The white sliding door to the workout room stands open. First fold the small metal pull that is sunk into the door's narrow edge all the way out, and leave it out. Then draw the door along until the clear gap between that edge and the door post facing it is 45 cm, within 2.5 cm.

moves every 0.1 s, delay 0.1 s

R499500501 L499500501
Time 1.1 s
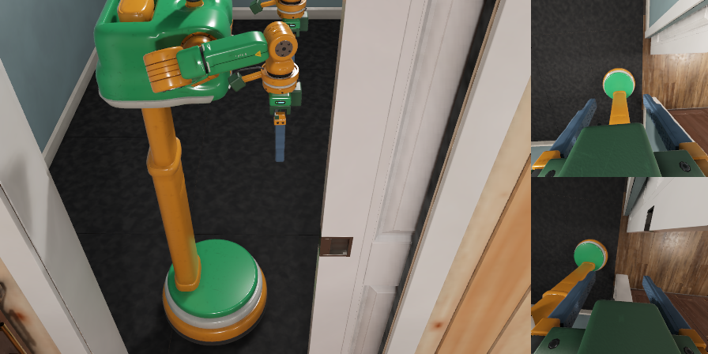C545 R507679446500600500501500400080e457628440 L514683525499600501502501400080e510630576

R497513495498503496500
R494534487494507490500e472516497
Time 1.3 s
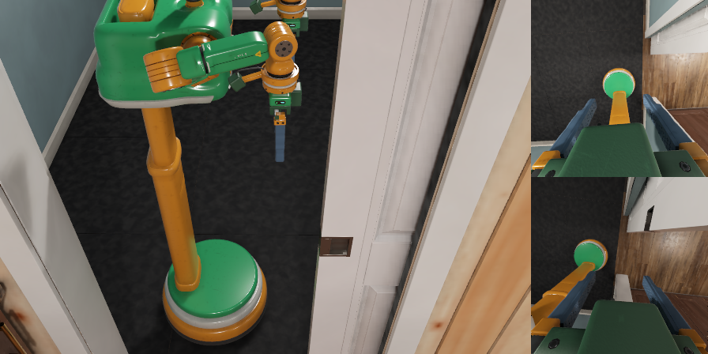C545 R507679446500600499501499400080e457628440 L514683525499600501502501400080e510630576

R491548482492510486500e461514503
R489550481492510485500
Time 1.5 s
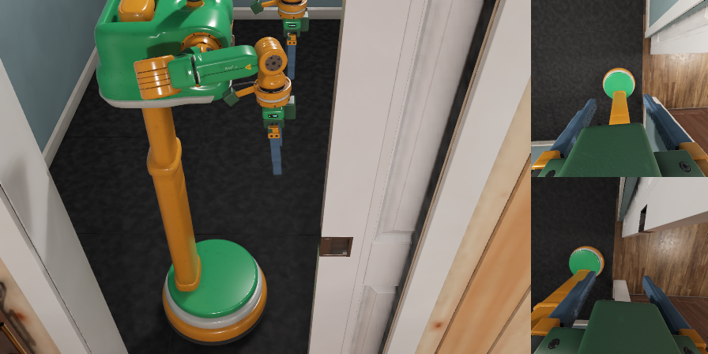C545 R506689442509599494494495400080e452632439 L515684525499600501502501400080e510630576

R491537488495508488500
R495517496
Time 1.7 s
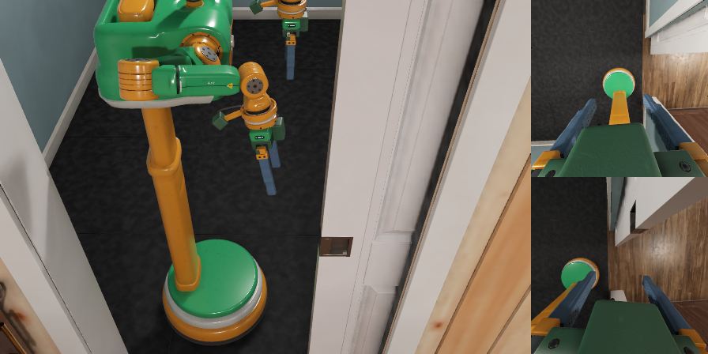C545 R504699438519598488487491401080e444634441 L514683525499600501502501400080e510630576

hold
hold
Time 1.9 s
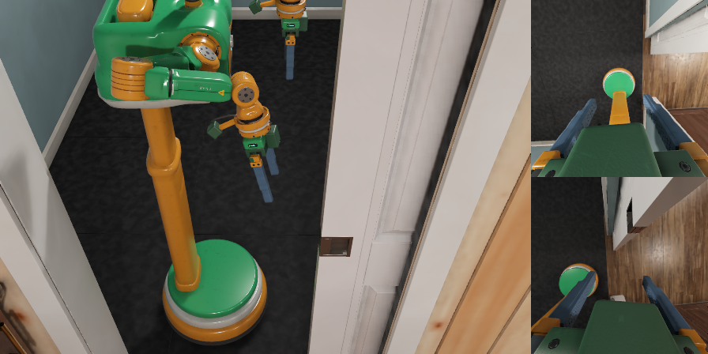C545 R503701437522597487484491402080e440634442 L514683525499600501502501400080e510630576

hold
hold
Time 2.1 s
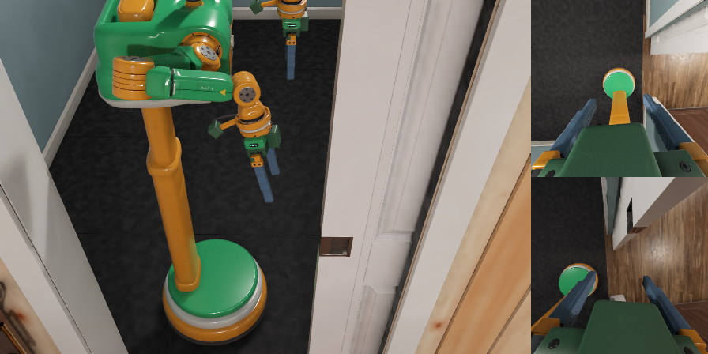C545 R504701437521597487484490402080e441634442 L514684525499600501502501400080e510630576

hold
R497499502
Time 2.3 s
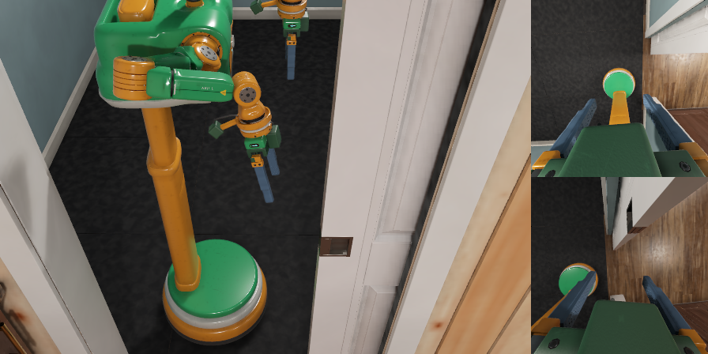C545 R503701437521597487484490402080e441634442 L514684525499600501502501400080e510630576

R497499502
hold
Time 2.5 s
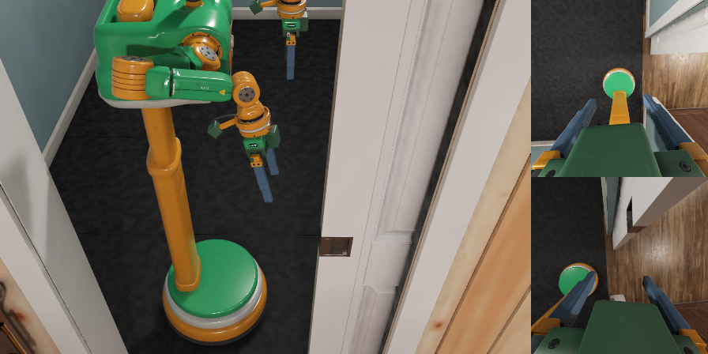C545 R503701437521597487484490402080e440634442 L514683525499600501502501400080e510630576

hold
hold
R500500501
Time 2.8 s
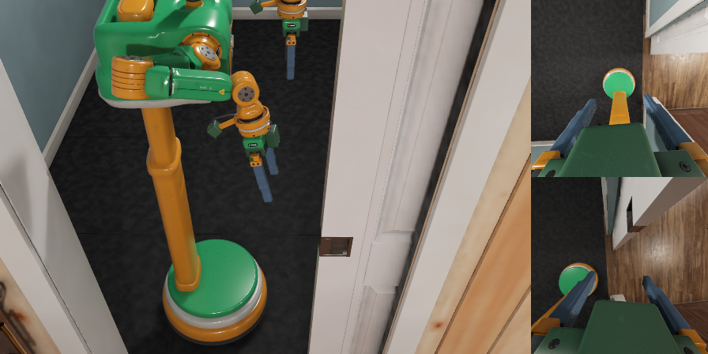C545 R503701438521597487484490402080e440634443 L514684525499600501502501400080e510630576

R502502502500500499500
R506505502501499497500e504496500
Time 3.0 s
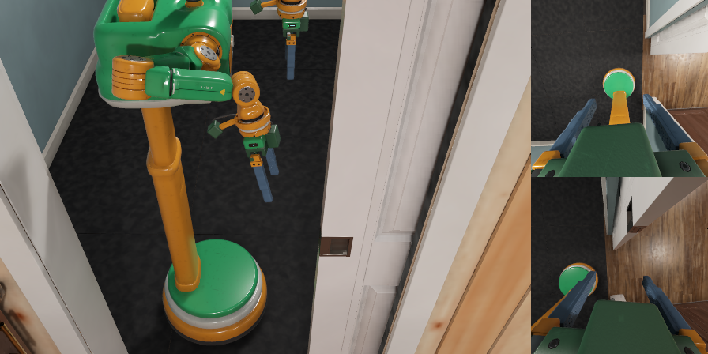C545 R503701437521597487484490402080e440634443 L514684525499600501502501400080e510630576

R512509502502499495500e507492501
R516513501503499493500e511491500
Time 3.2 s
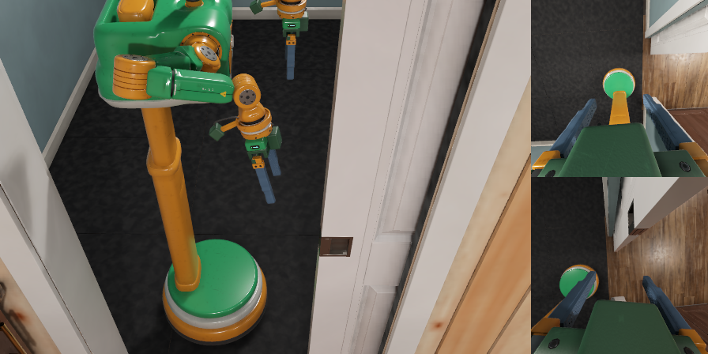C545 R505703438524596488485492401080e441633442 L514683525499600501502501400080e510630576

R519516500504499491500e514490500
R520518498504499490500e517489499
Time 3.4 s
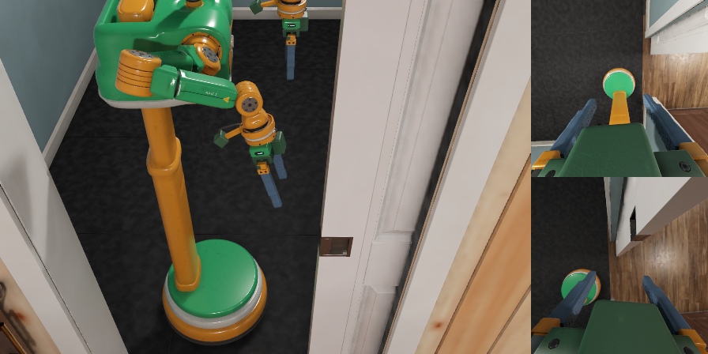C545 R509706438528595491485495401080e443632442 L514683525499600501502501400080e510630576

R519519495503499489500e520489499
R517519493502499487500e522490500
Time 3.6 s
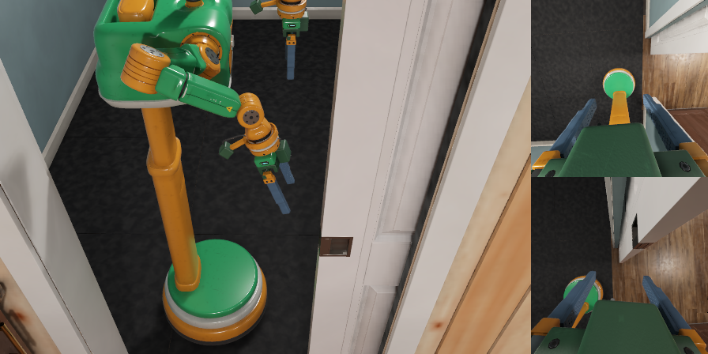C545 R513710437535594494486499401080e447629442 L514683525499600501502501400080e510630576

R513518491501499487500e523491500
R508515489500499487500e525493500
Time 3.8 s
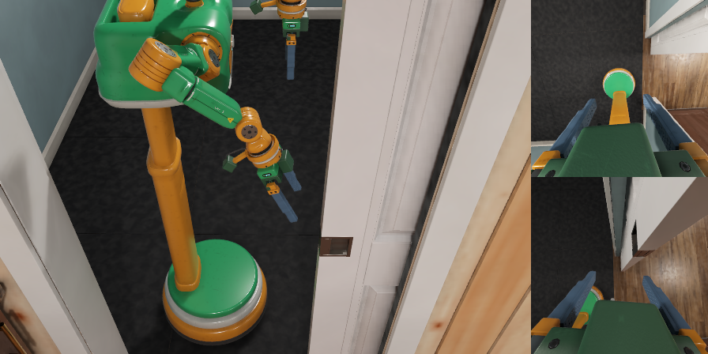C545 R517714435543590496487502401080e452627442 L514684525499600501502501400080e510630576

R504512488499498487500e525495499
R500509488498497488500e525498499
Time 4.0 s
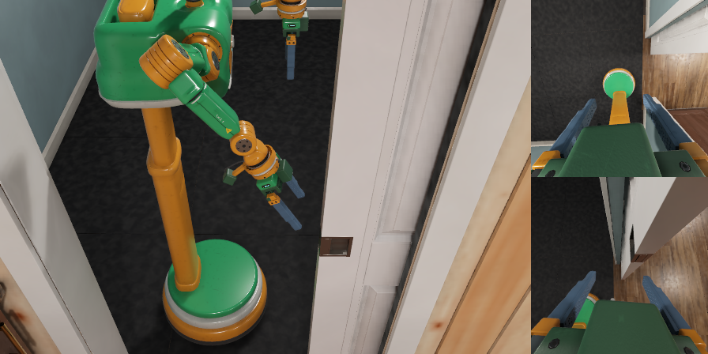C545 R519718433551586496488503401080e457626442 L514683525500600501502501400080e510630576

R496505490498497489500e523500499
R494502491497497490500e521501500
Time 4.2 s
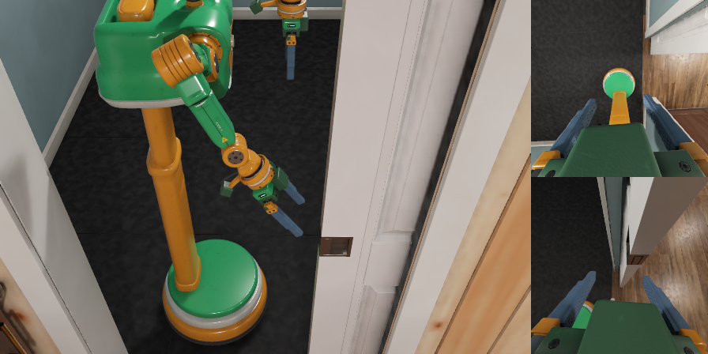C545 R519720430558581497492503400080e462625442 L514684525499600501502501400080e510630576

R494499493497497492500e518503500
R494498496498497494500e514503499
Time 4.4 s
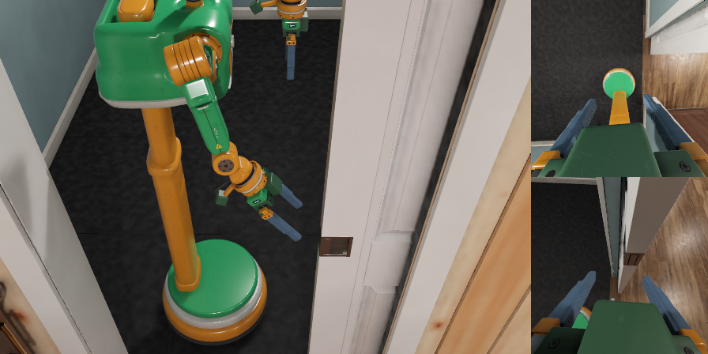C545 R517720428564577497494501400080e466625442 L514684525499600501502501400080e510630576

R495497498499497495500e510503499
R496498500e507503499
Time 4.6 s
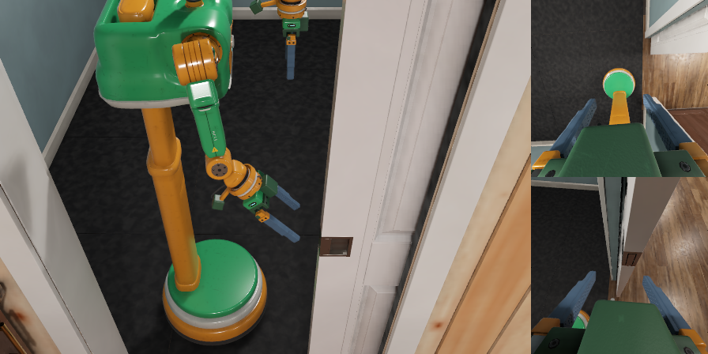C545 R516719427567575498497500400080e469626442 L514683525499600501502501400080e510630576

hold
R499499501500500499500
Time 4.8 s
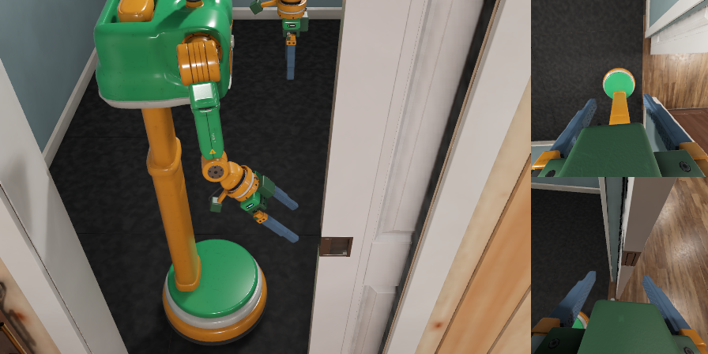C545 R516719427568574499498500400080e471626442 L514683525499600501502501400080e510630576

hold
hold
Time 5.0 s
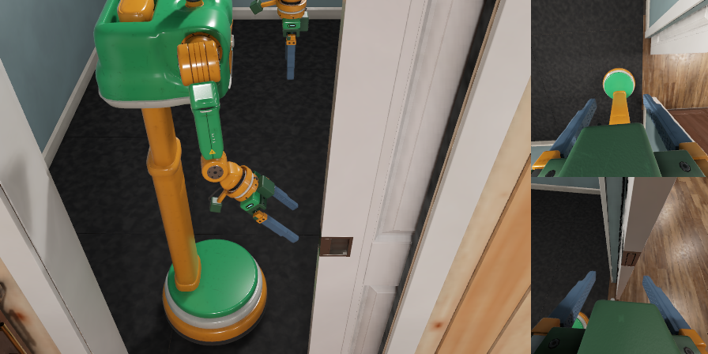C545 R516719427568573499498500400080e471626442 L514684525499600501502501400080e510630576

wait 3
R500499502
hold
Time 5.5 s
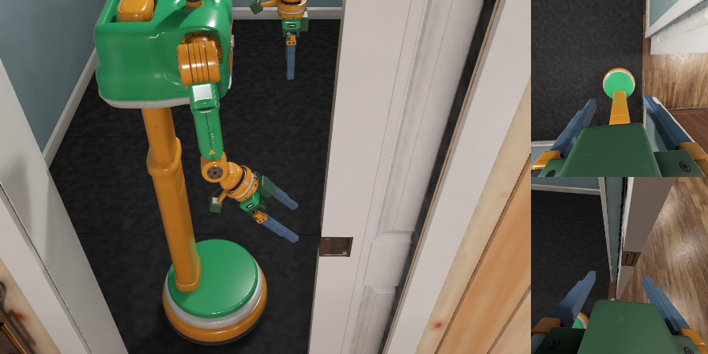C545 R516719427568573499498500400080e471626442 L514684525499600501502501400080e510630576

hold
R508504506
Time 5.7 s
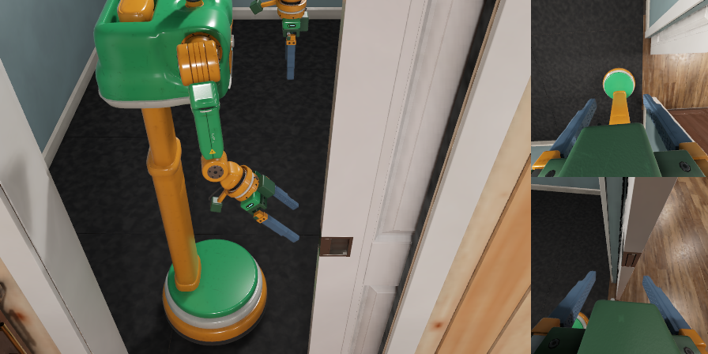C545 R516719427568573499498500400080e471626442 L514684525499600501502501400080e510630576

R518508511
R522509514
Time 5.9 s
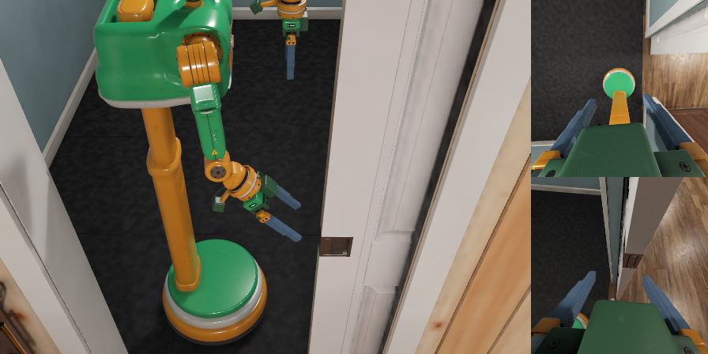C545 R519720429568573499498500400080e471627441 L514683525499600501502501400080e510630576

R520508513
R516505509
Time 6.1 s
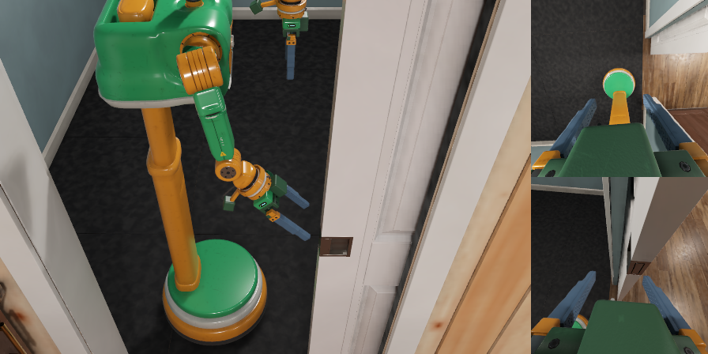C545 R524722431568573499498500400080e471629440 L514684525499600501502501400080e510630576

R511502504
R509500502500499502500
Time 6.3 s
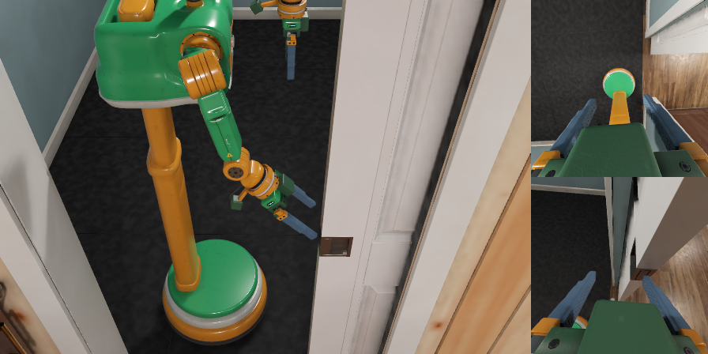C545 R527723432568573499498500400080e472630439 L514684525499600501502501400080e510630576

R511501501500499503500
R518502500499500499500
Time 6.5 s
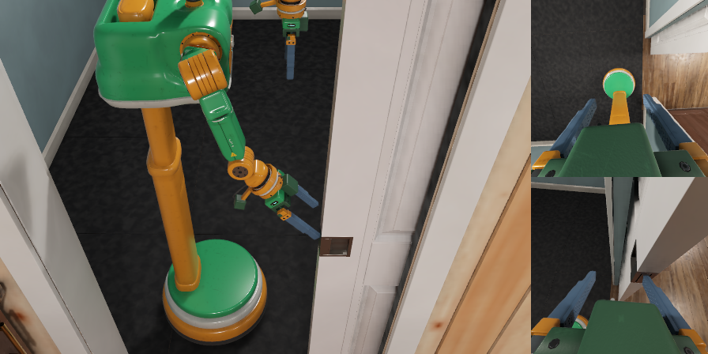C545 R528723433566575499498500400080e472631439 L514683525500600501502501400080e510630576

R525504500499500495500
R528504500499500492500
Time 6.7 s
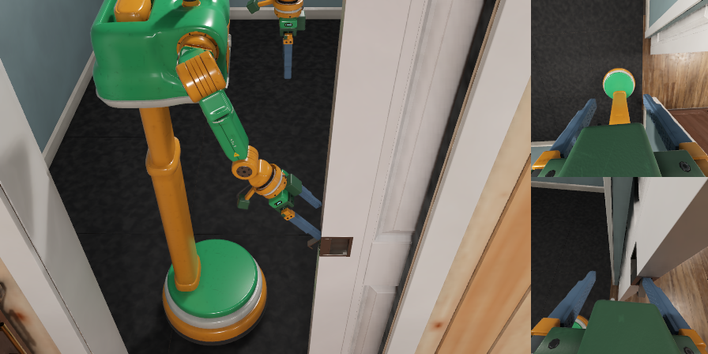C545 R530724432567574498497500400079e474632439 L512683525500600501502501400080e510630576

R533504500500498491500
R532501500500497493500
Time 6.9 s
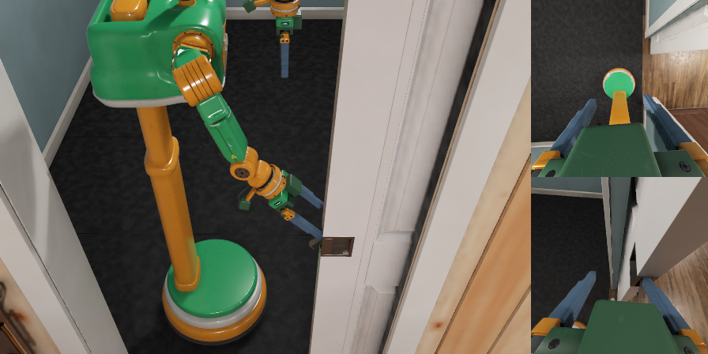C545 R532724432571571496495500400079e474634438 L511683526501600501502501400080e510630575

R528499500
R521499501
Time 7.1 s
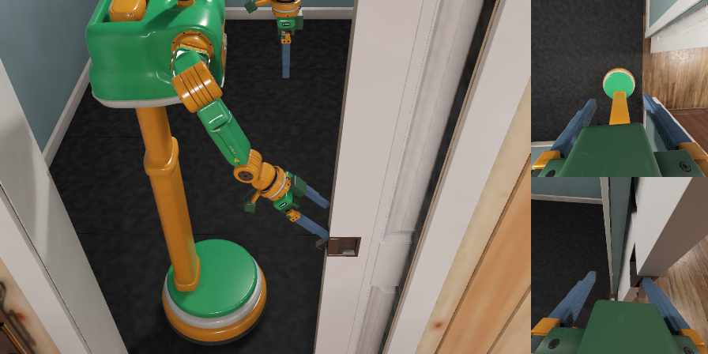C545 R535724432572569497495500400079e475637437 L512683526500600501502501400080e510631576

R514499501
R508499501 L499500500
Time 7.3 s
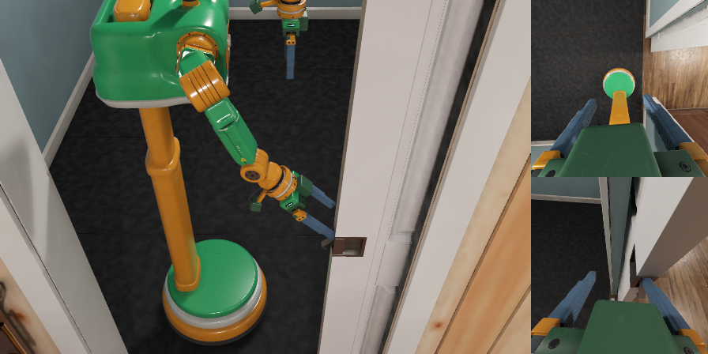C545 R538723432572569497495500400079e475636437 L514684526499600501503501400080e510631576

hold
hold
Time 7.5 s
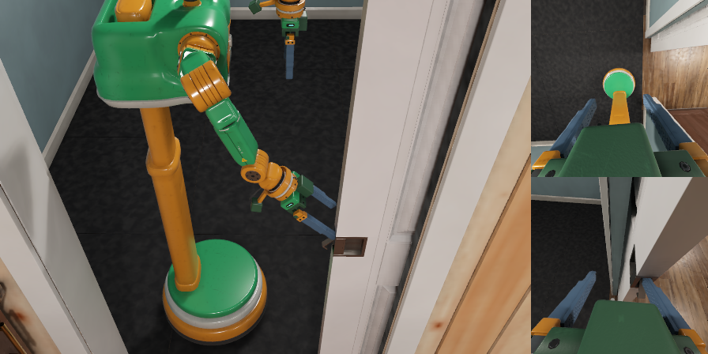C545 R538723432572569497496500400079e475636437 L513683525500600501502501400080e510630576

R508503502499497501500
R508506501500498504500
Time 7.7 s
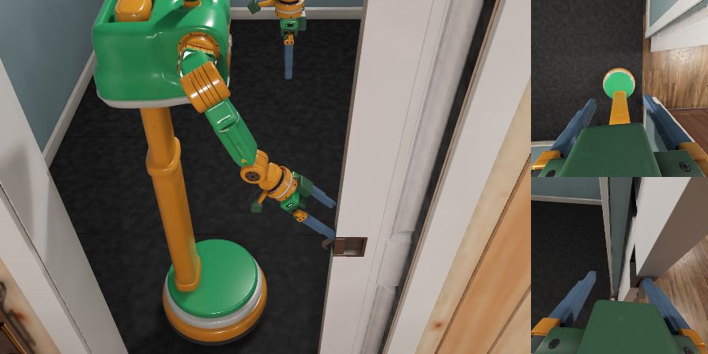C545 R538723432572569498496500400079e475636437 L513683525500600501502501400080e510630576

R509508501500498505500
R508508501500498505500 L507502499
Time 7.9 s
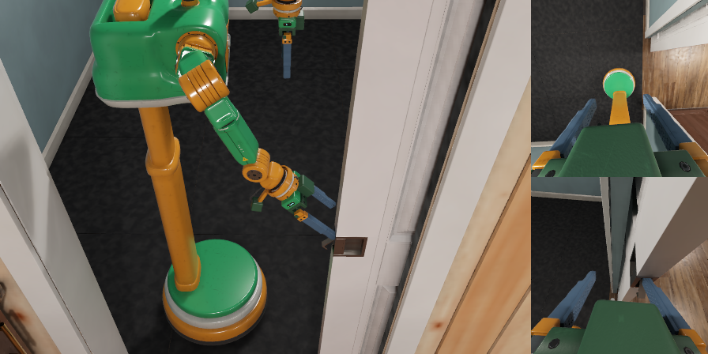C545 R538723432570571497496500400080e475636437 L512683526500600501502501400080e510630576

R502503501
R495497502501499501500
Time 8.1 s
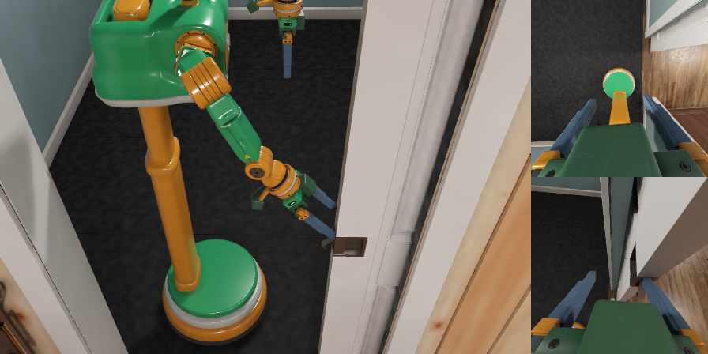C545 R538724432568573497497499400080e476635438 L513683526500600501502501400080e510630575

R492495504500502499500
R489495504499506496500 L497499502
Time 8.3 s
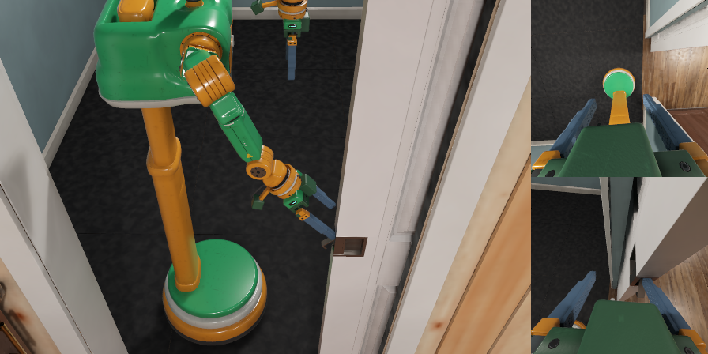C545 R538723432568574497496499400080e475634439 L515684525499600501502501400080e510630575

R485496501497511493500
R483498498495515492500
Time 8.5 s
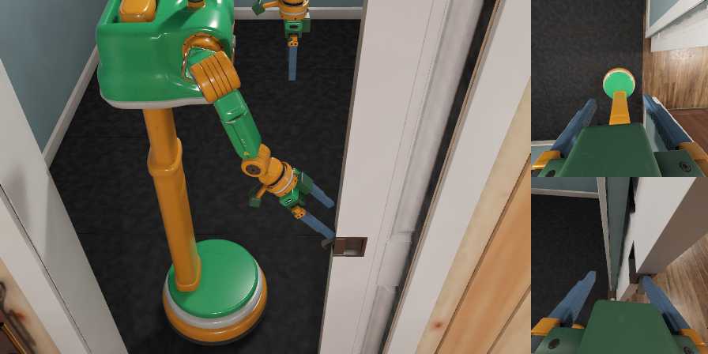C545 R536723432570571492491499400080e477631440 L515684525499600501502501400080e510630576

R485500495494517492500
R489502494494517492500
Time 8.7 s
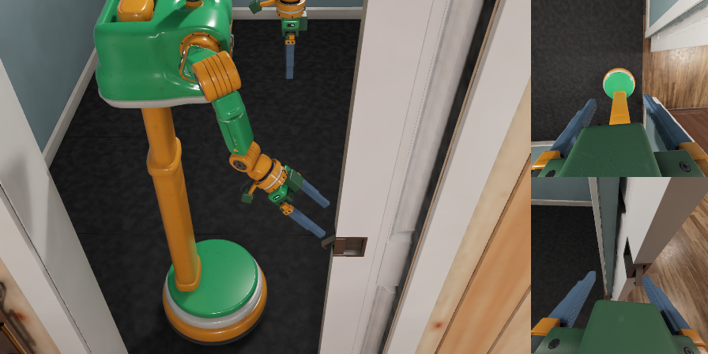C545 R532722432573566481479496402080e478632440 L514683526500600501502501400080e510630576

R492504493494516492500
R492506492494516491500
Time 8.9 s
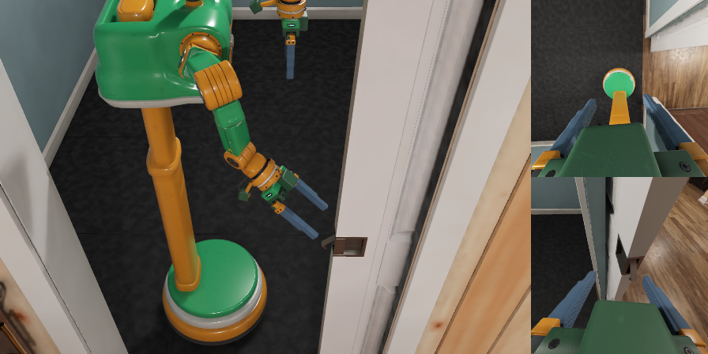C545 R530723430574561470467493406080e479636439 L514684525499600501502501400080e510630576

R492507492494517491500
R492507492494517491500
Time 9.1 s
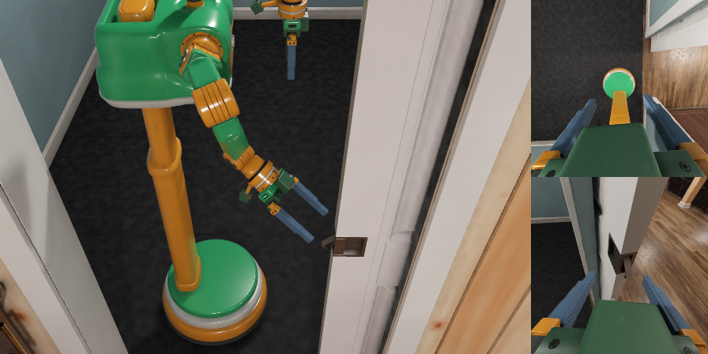C545 R529724428573554459455492411080e477643436 L515684525499600501502501400080e510630576

R493506493494517491500
R493506492494517491500 L498500501
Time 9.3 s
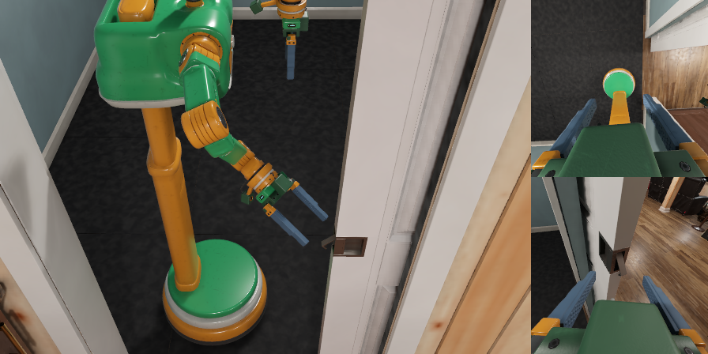C545 R528726427570548447444491418080e472653433 L514683525499600501502501400080e510630576

R494507492494517491500
R495508494495516491500
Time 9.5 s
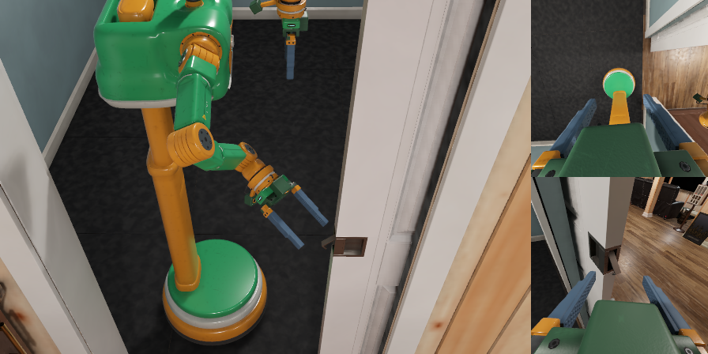C545 R526727424566541437433492426080e464666433 L514683525499600501502501400080e510630576

R496507496495516491500
R496507497495517491500
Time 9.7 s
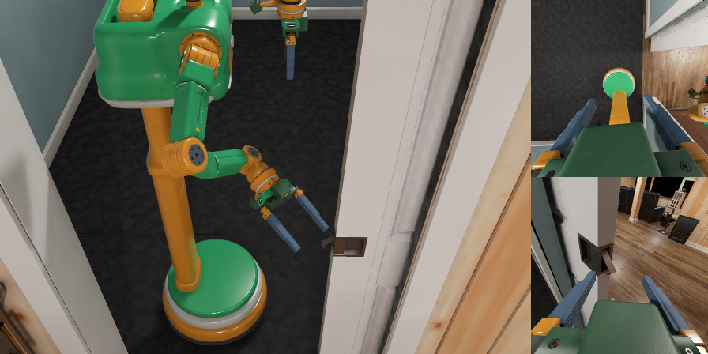C545 R525729423560534428425494435080e459678437 L514683525499600501502501400080e510630576

R496506498494517491500
R497506499495515492500
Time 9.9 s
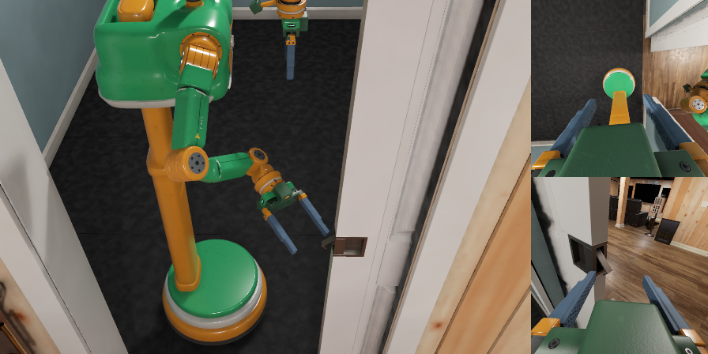C545 R525730422552527419416497445080e458687442 L514683525499600501502501400080e510630576

R498504501497509495500 L499500501
R498501501
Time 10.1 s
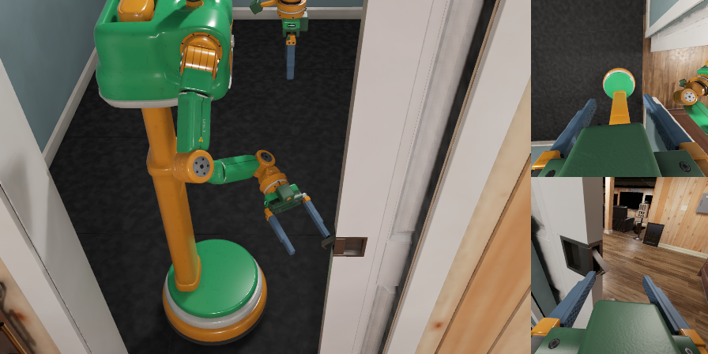C545 R525732422545521413411499454080e460694448 L514684525499600501502501400080e510630576

hold
hold
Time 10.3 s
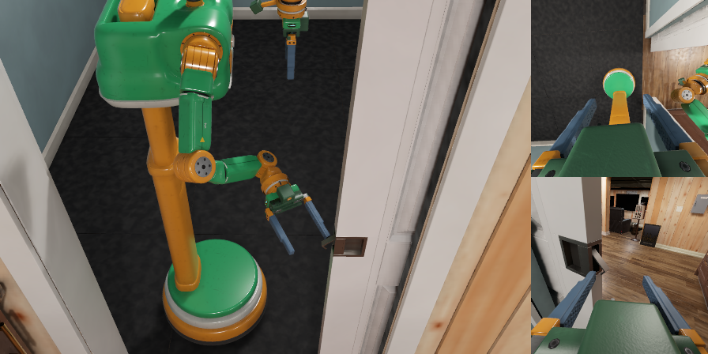C545 R524732422544521413411500455080e460696449 L514684525499600501502501400080e510630576

hold
hold
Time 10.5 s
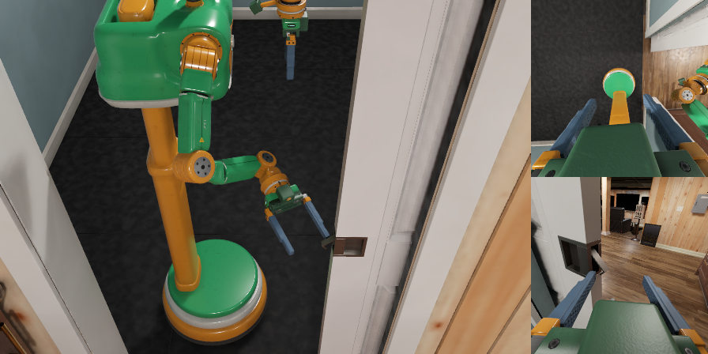C545 R524732422544521413411500455080e460696449 L514683525499600501502501400080e510630576

R500501498
R501502494
R502501494
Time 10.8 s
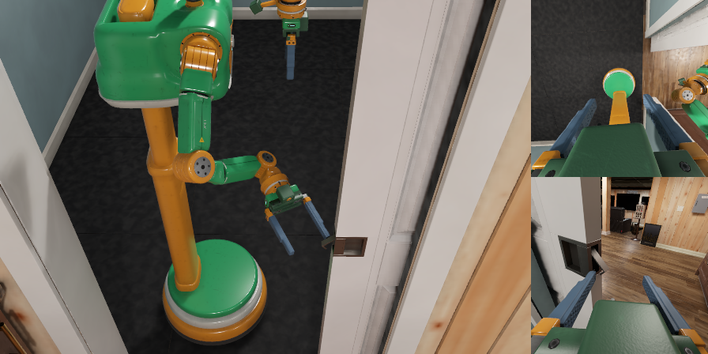C545 R524732421544521413411500455080e460696449 L514684525499600501502501400080e510630576

R504500496
R501499495
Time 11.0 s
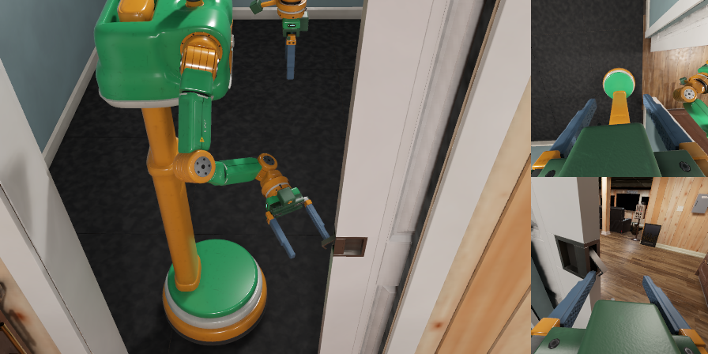C545 R525732420544521413411500455080e460695449 L514684525499600501502501400080e510630576

R498498492
R497498492
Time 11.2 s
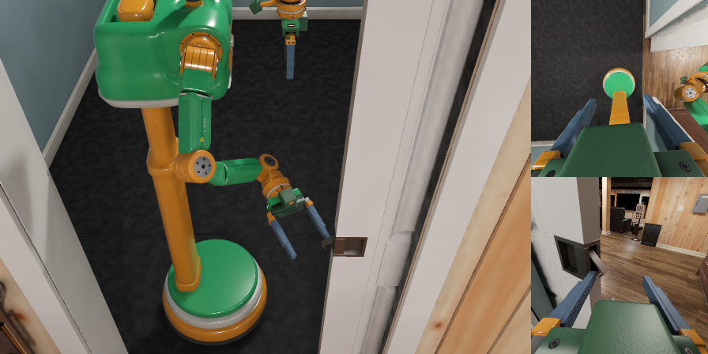C545 R525732419544521413411500455080e461695448 L514683525500600501502501400080e510630576

R496496495
R493491495
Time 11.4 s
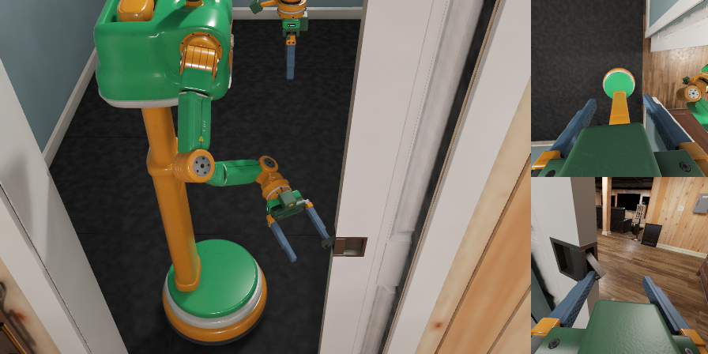C545 R525732417545521413411500454080e460694447 L514684525499600501502501400080e510630576

R492487496
R493485496
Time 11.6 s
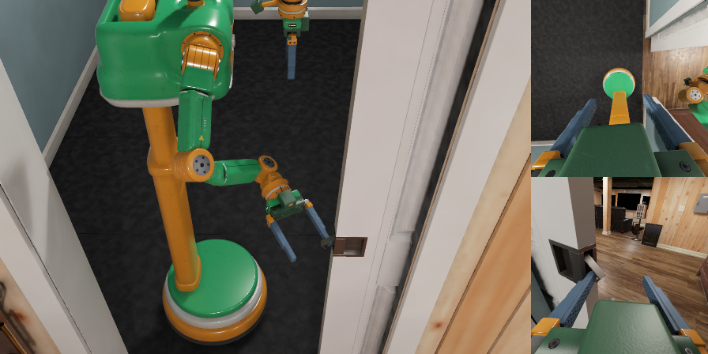C545 R525731417545521413411500454080e459692446 L515684526499600501502501400080e510630576

R496487496
R497491497
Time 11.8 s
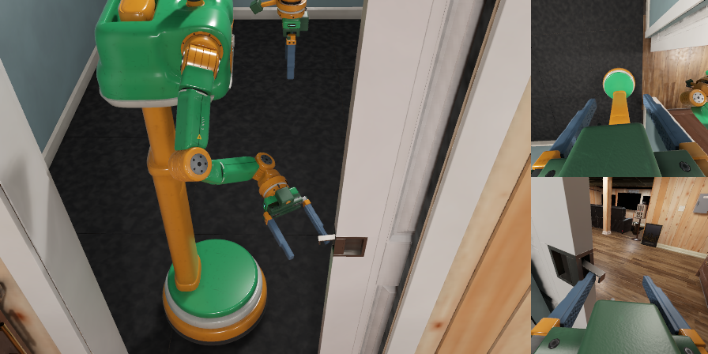C545 R524728416545522413411499454080e459690444 L514684525499600501502501400080e510630575

hold
hold
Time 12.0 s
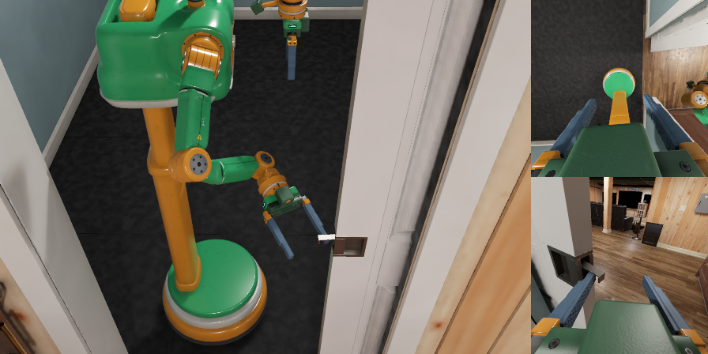C545 R524728416545523414412498453080e458689444 L515684525499600501502501400080e510630576

hold
R496497496
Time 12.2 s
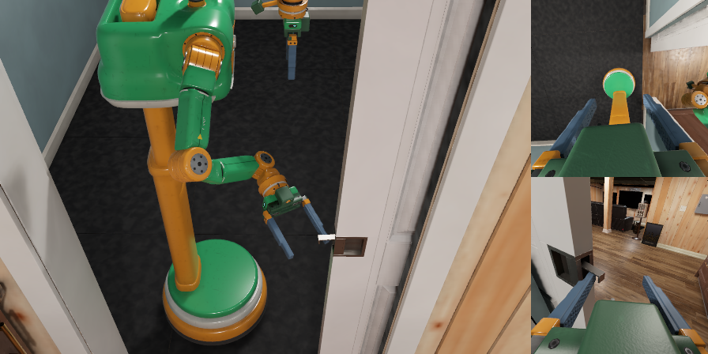C545 R524728416545523414412497453080e458689443 L515684525499600501502501400080e510630576

R494502495
R489502493
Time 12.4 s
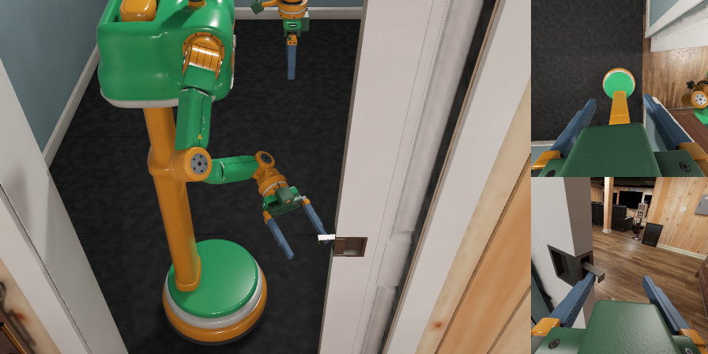C545 R524728416545522414412497453080e458689444 L515683525499600501502501400080e510630576

R484501493
R475500494
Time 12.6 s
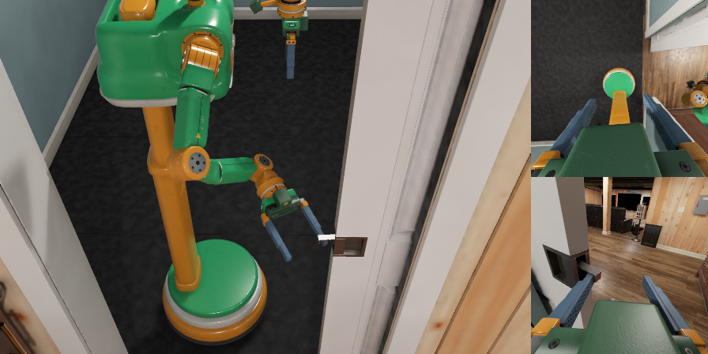C545 R523728415546521414412499453080e458689444 L514683526499600501502501400080e510630575

R463499495500503499500
R447499495
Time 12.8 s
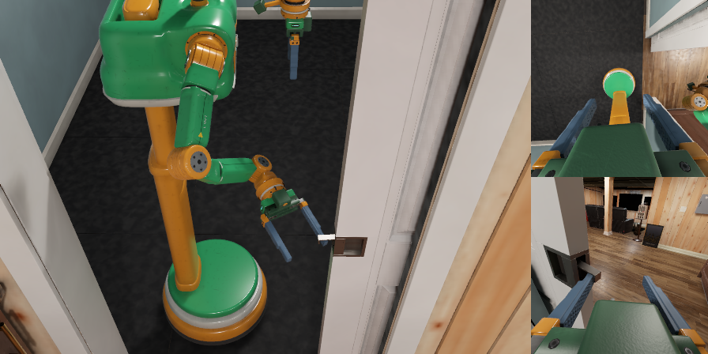C545 R522729415547521414412500452080e456687443 L517684526498600501503501400080e510630576

R437499495
R433499495e481487498
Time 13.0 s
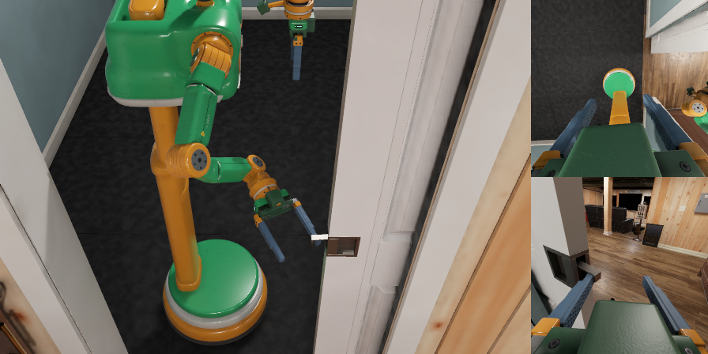C545 R517729415547521414412501452080e453684441 L518684526498600501502501400080e509629576

R437499495
R444499495
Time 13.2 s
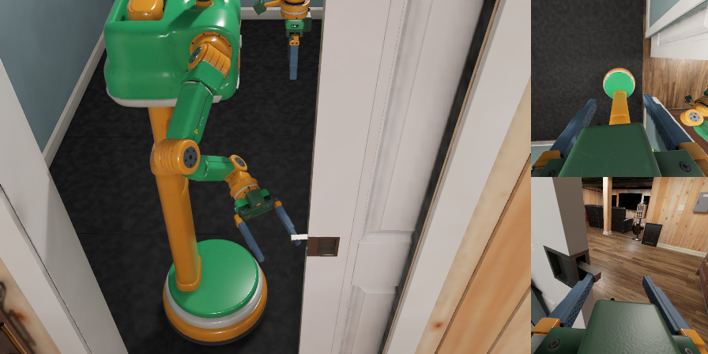C545 R505729415547522415412501452080e448680440 L515684525499600501502501400080e509629575

R452499495
R460499495e495493500
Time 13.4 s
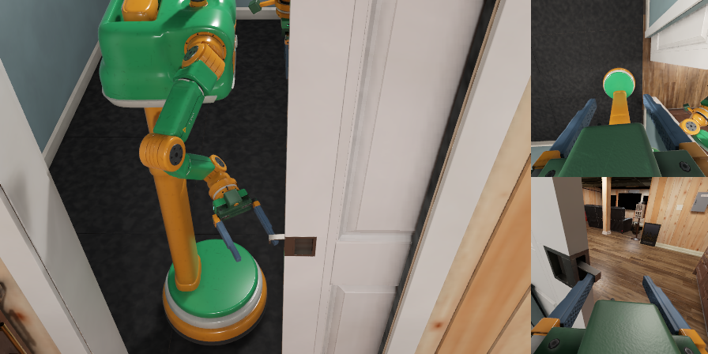C545 R493729416547522415412501452080e444677440 L513683525500600501502501400080e509629575

R465499495e497495500 L499500500
R469499495
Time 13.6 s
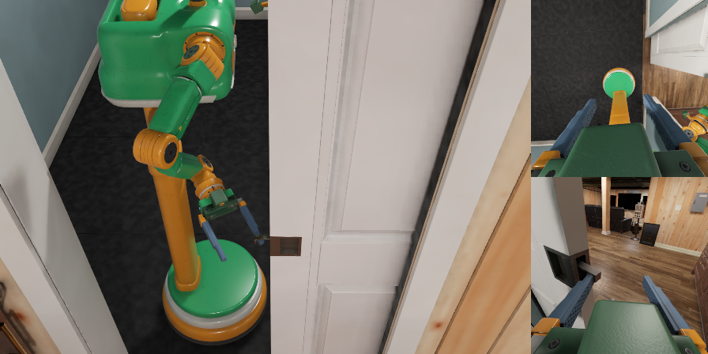C545 R487729416547522415412501452080e443675440 L515684526499600501502501400080e509630575

R471499495
R477499495
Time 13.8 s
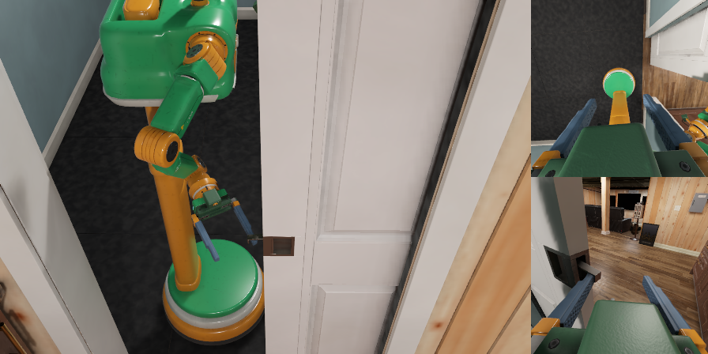C545 R483729416547522415412501452080e442674440 L516684526499600501502501400080e510630576

R482499495 L492498498
L494499498
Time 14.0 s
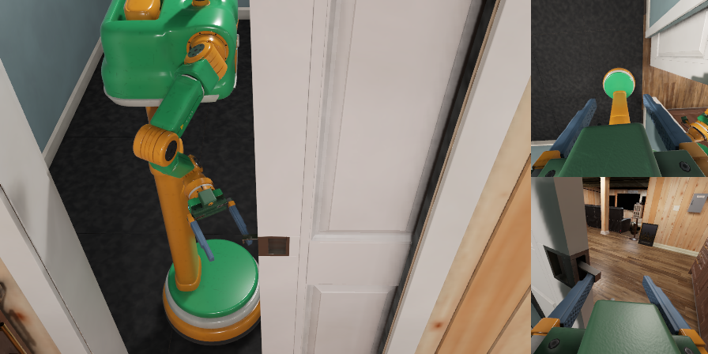C545 R481729416547522414412500452080e441674440 L515684526499600501502501400080e509629576

hold
hold
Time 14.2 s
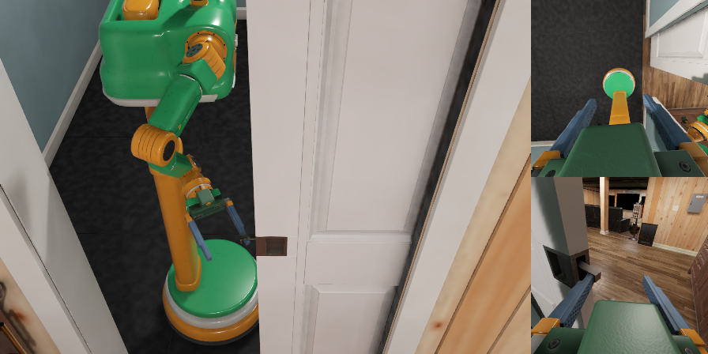C545 R480729416547522414412500452080e441674440 L515684526499600501502501400080e509629576

R496500500
R500502505
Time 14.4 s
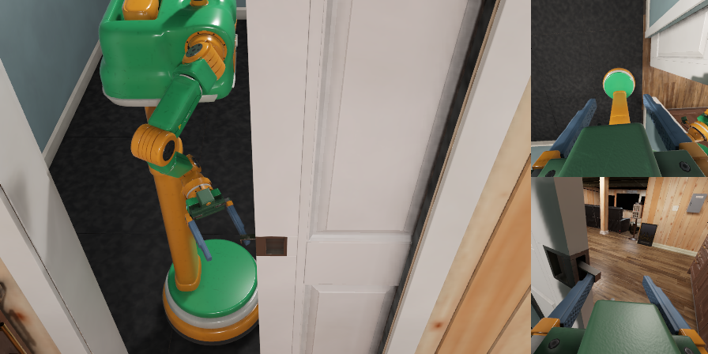C545 R480729416546522414412500452080e441674440 L515684526499600501502501400080e510630576

R497502513
R492501523
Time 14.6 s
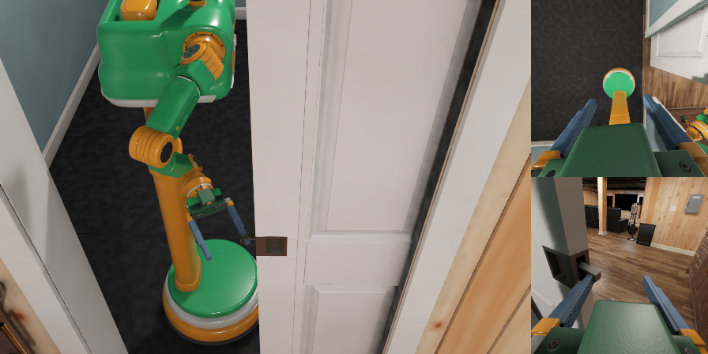C545 R480729416545521413411501454080e441675441 L514683525499600501502501400080e510630575

R487499534
R483498540
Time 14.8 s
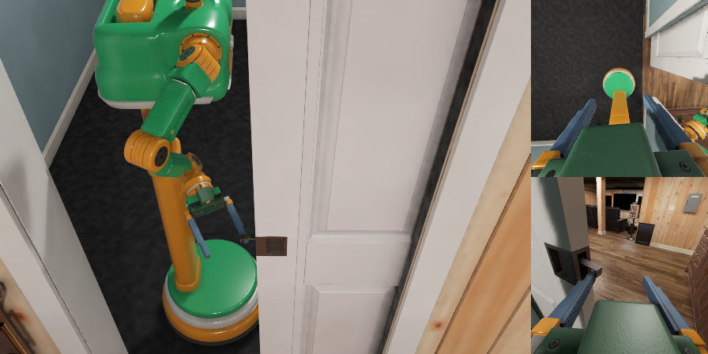C545 R478730419544521413411500455080e439678443 L514683524499600501502501400080e510630576

R485499534
R489500524e484508518
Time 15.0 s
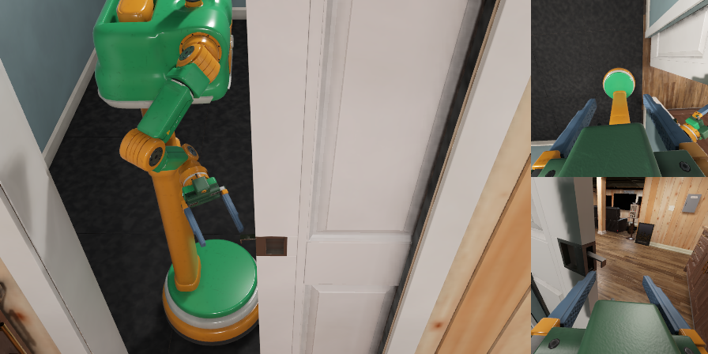C545 R475729428544521413411500455080e435681447 L514684526499600501502501400080e510630576

R494501512
R496500504
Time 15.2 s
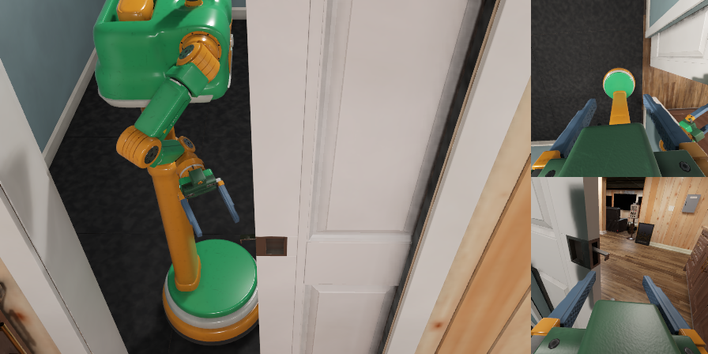C545 R473729433545521413411500455080e432683450 L514684526499600501502501400080e510630576

hold
hold
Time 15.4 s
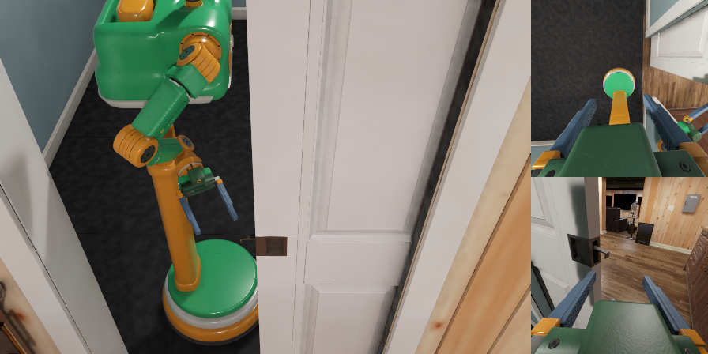C545 R472729434545521413411500454080e431683452 L514684525499600501502501400080e510630576

hold
R499500501
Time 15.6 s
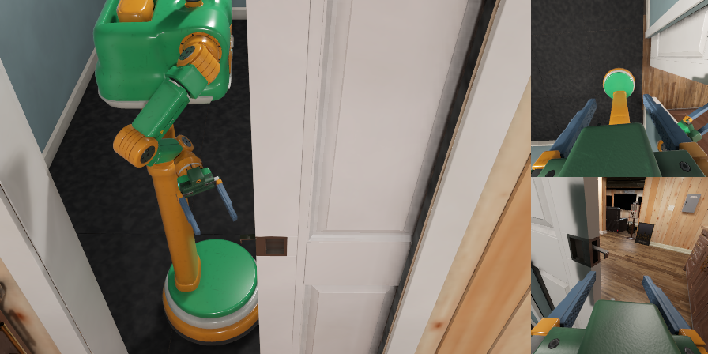C545 R472729434545521413411500454080e431683452 L514684525499600501502501400080e510630576

hold
hold
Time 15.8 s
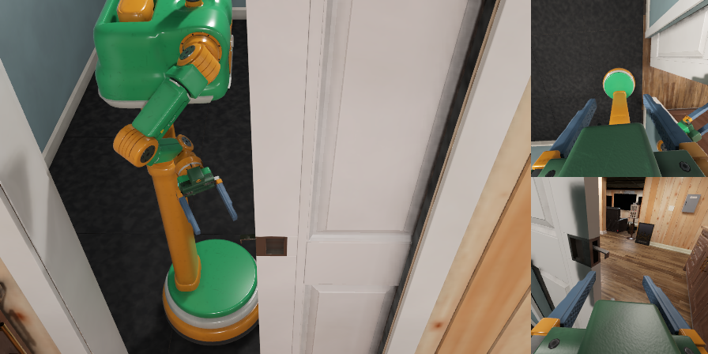C545 R472729434545521413411500454080e431683452 L514684525499600501502501400080e510630576

hold
hold
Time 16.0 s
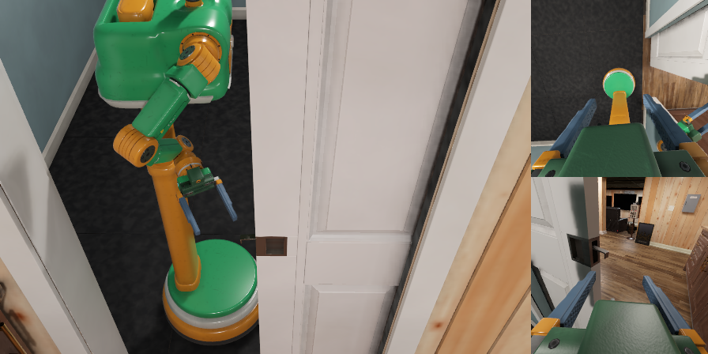C545 R472729434545521413411500454080e431683452 L514684525499600501502501400080e510630576

hold
hold
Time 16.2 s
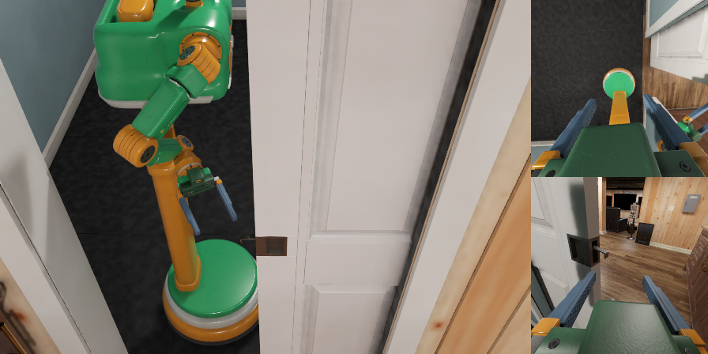C545 R472729434545521413411500454080e431683452 L514684525499600501502501400080e510630576

hold
hold
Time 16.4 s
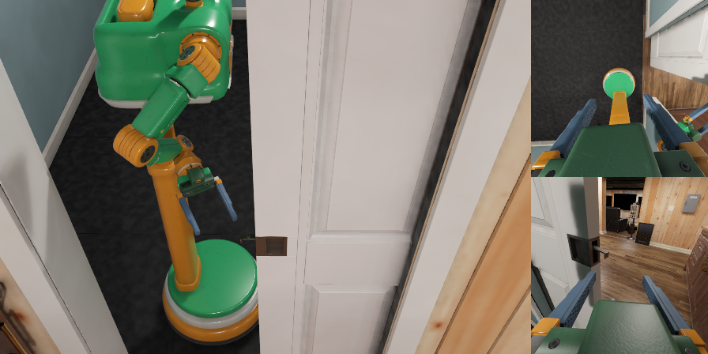C545 R472729434545521413411500454080e431683452 L514684525499600501502501400080e510630576

hold
hold
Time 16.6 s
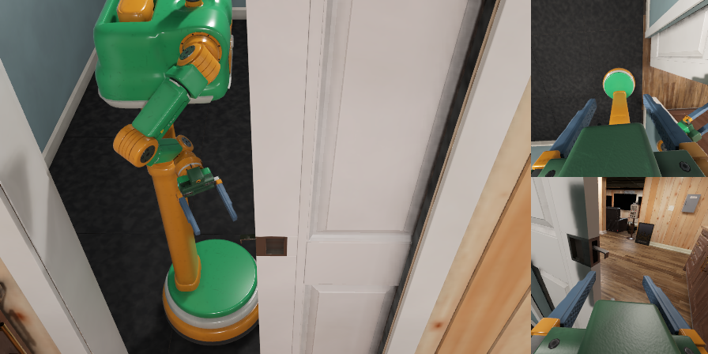C545 R472729434545521413411500454080e431683452 L514684525499600501502501400080e510630576

done
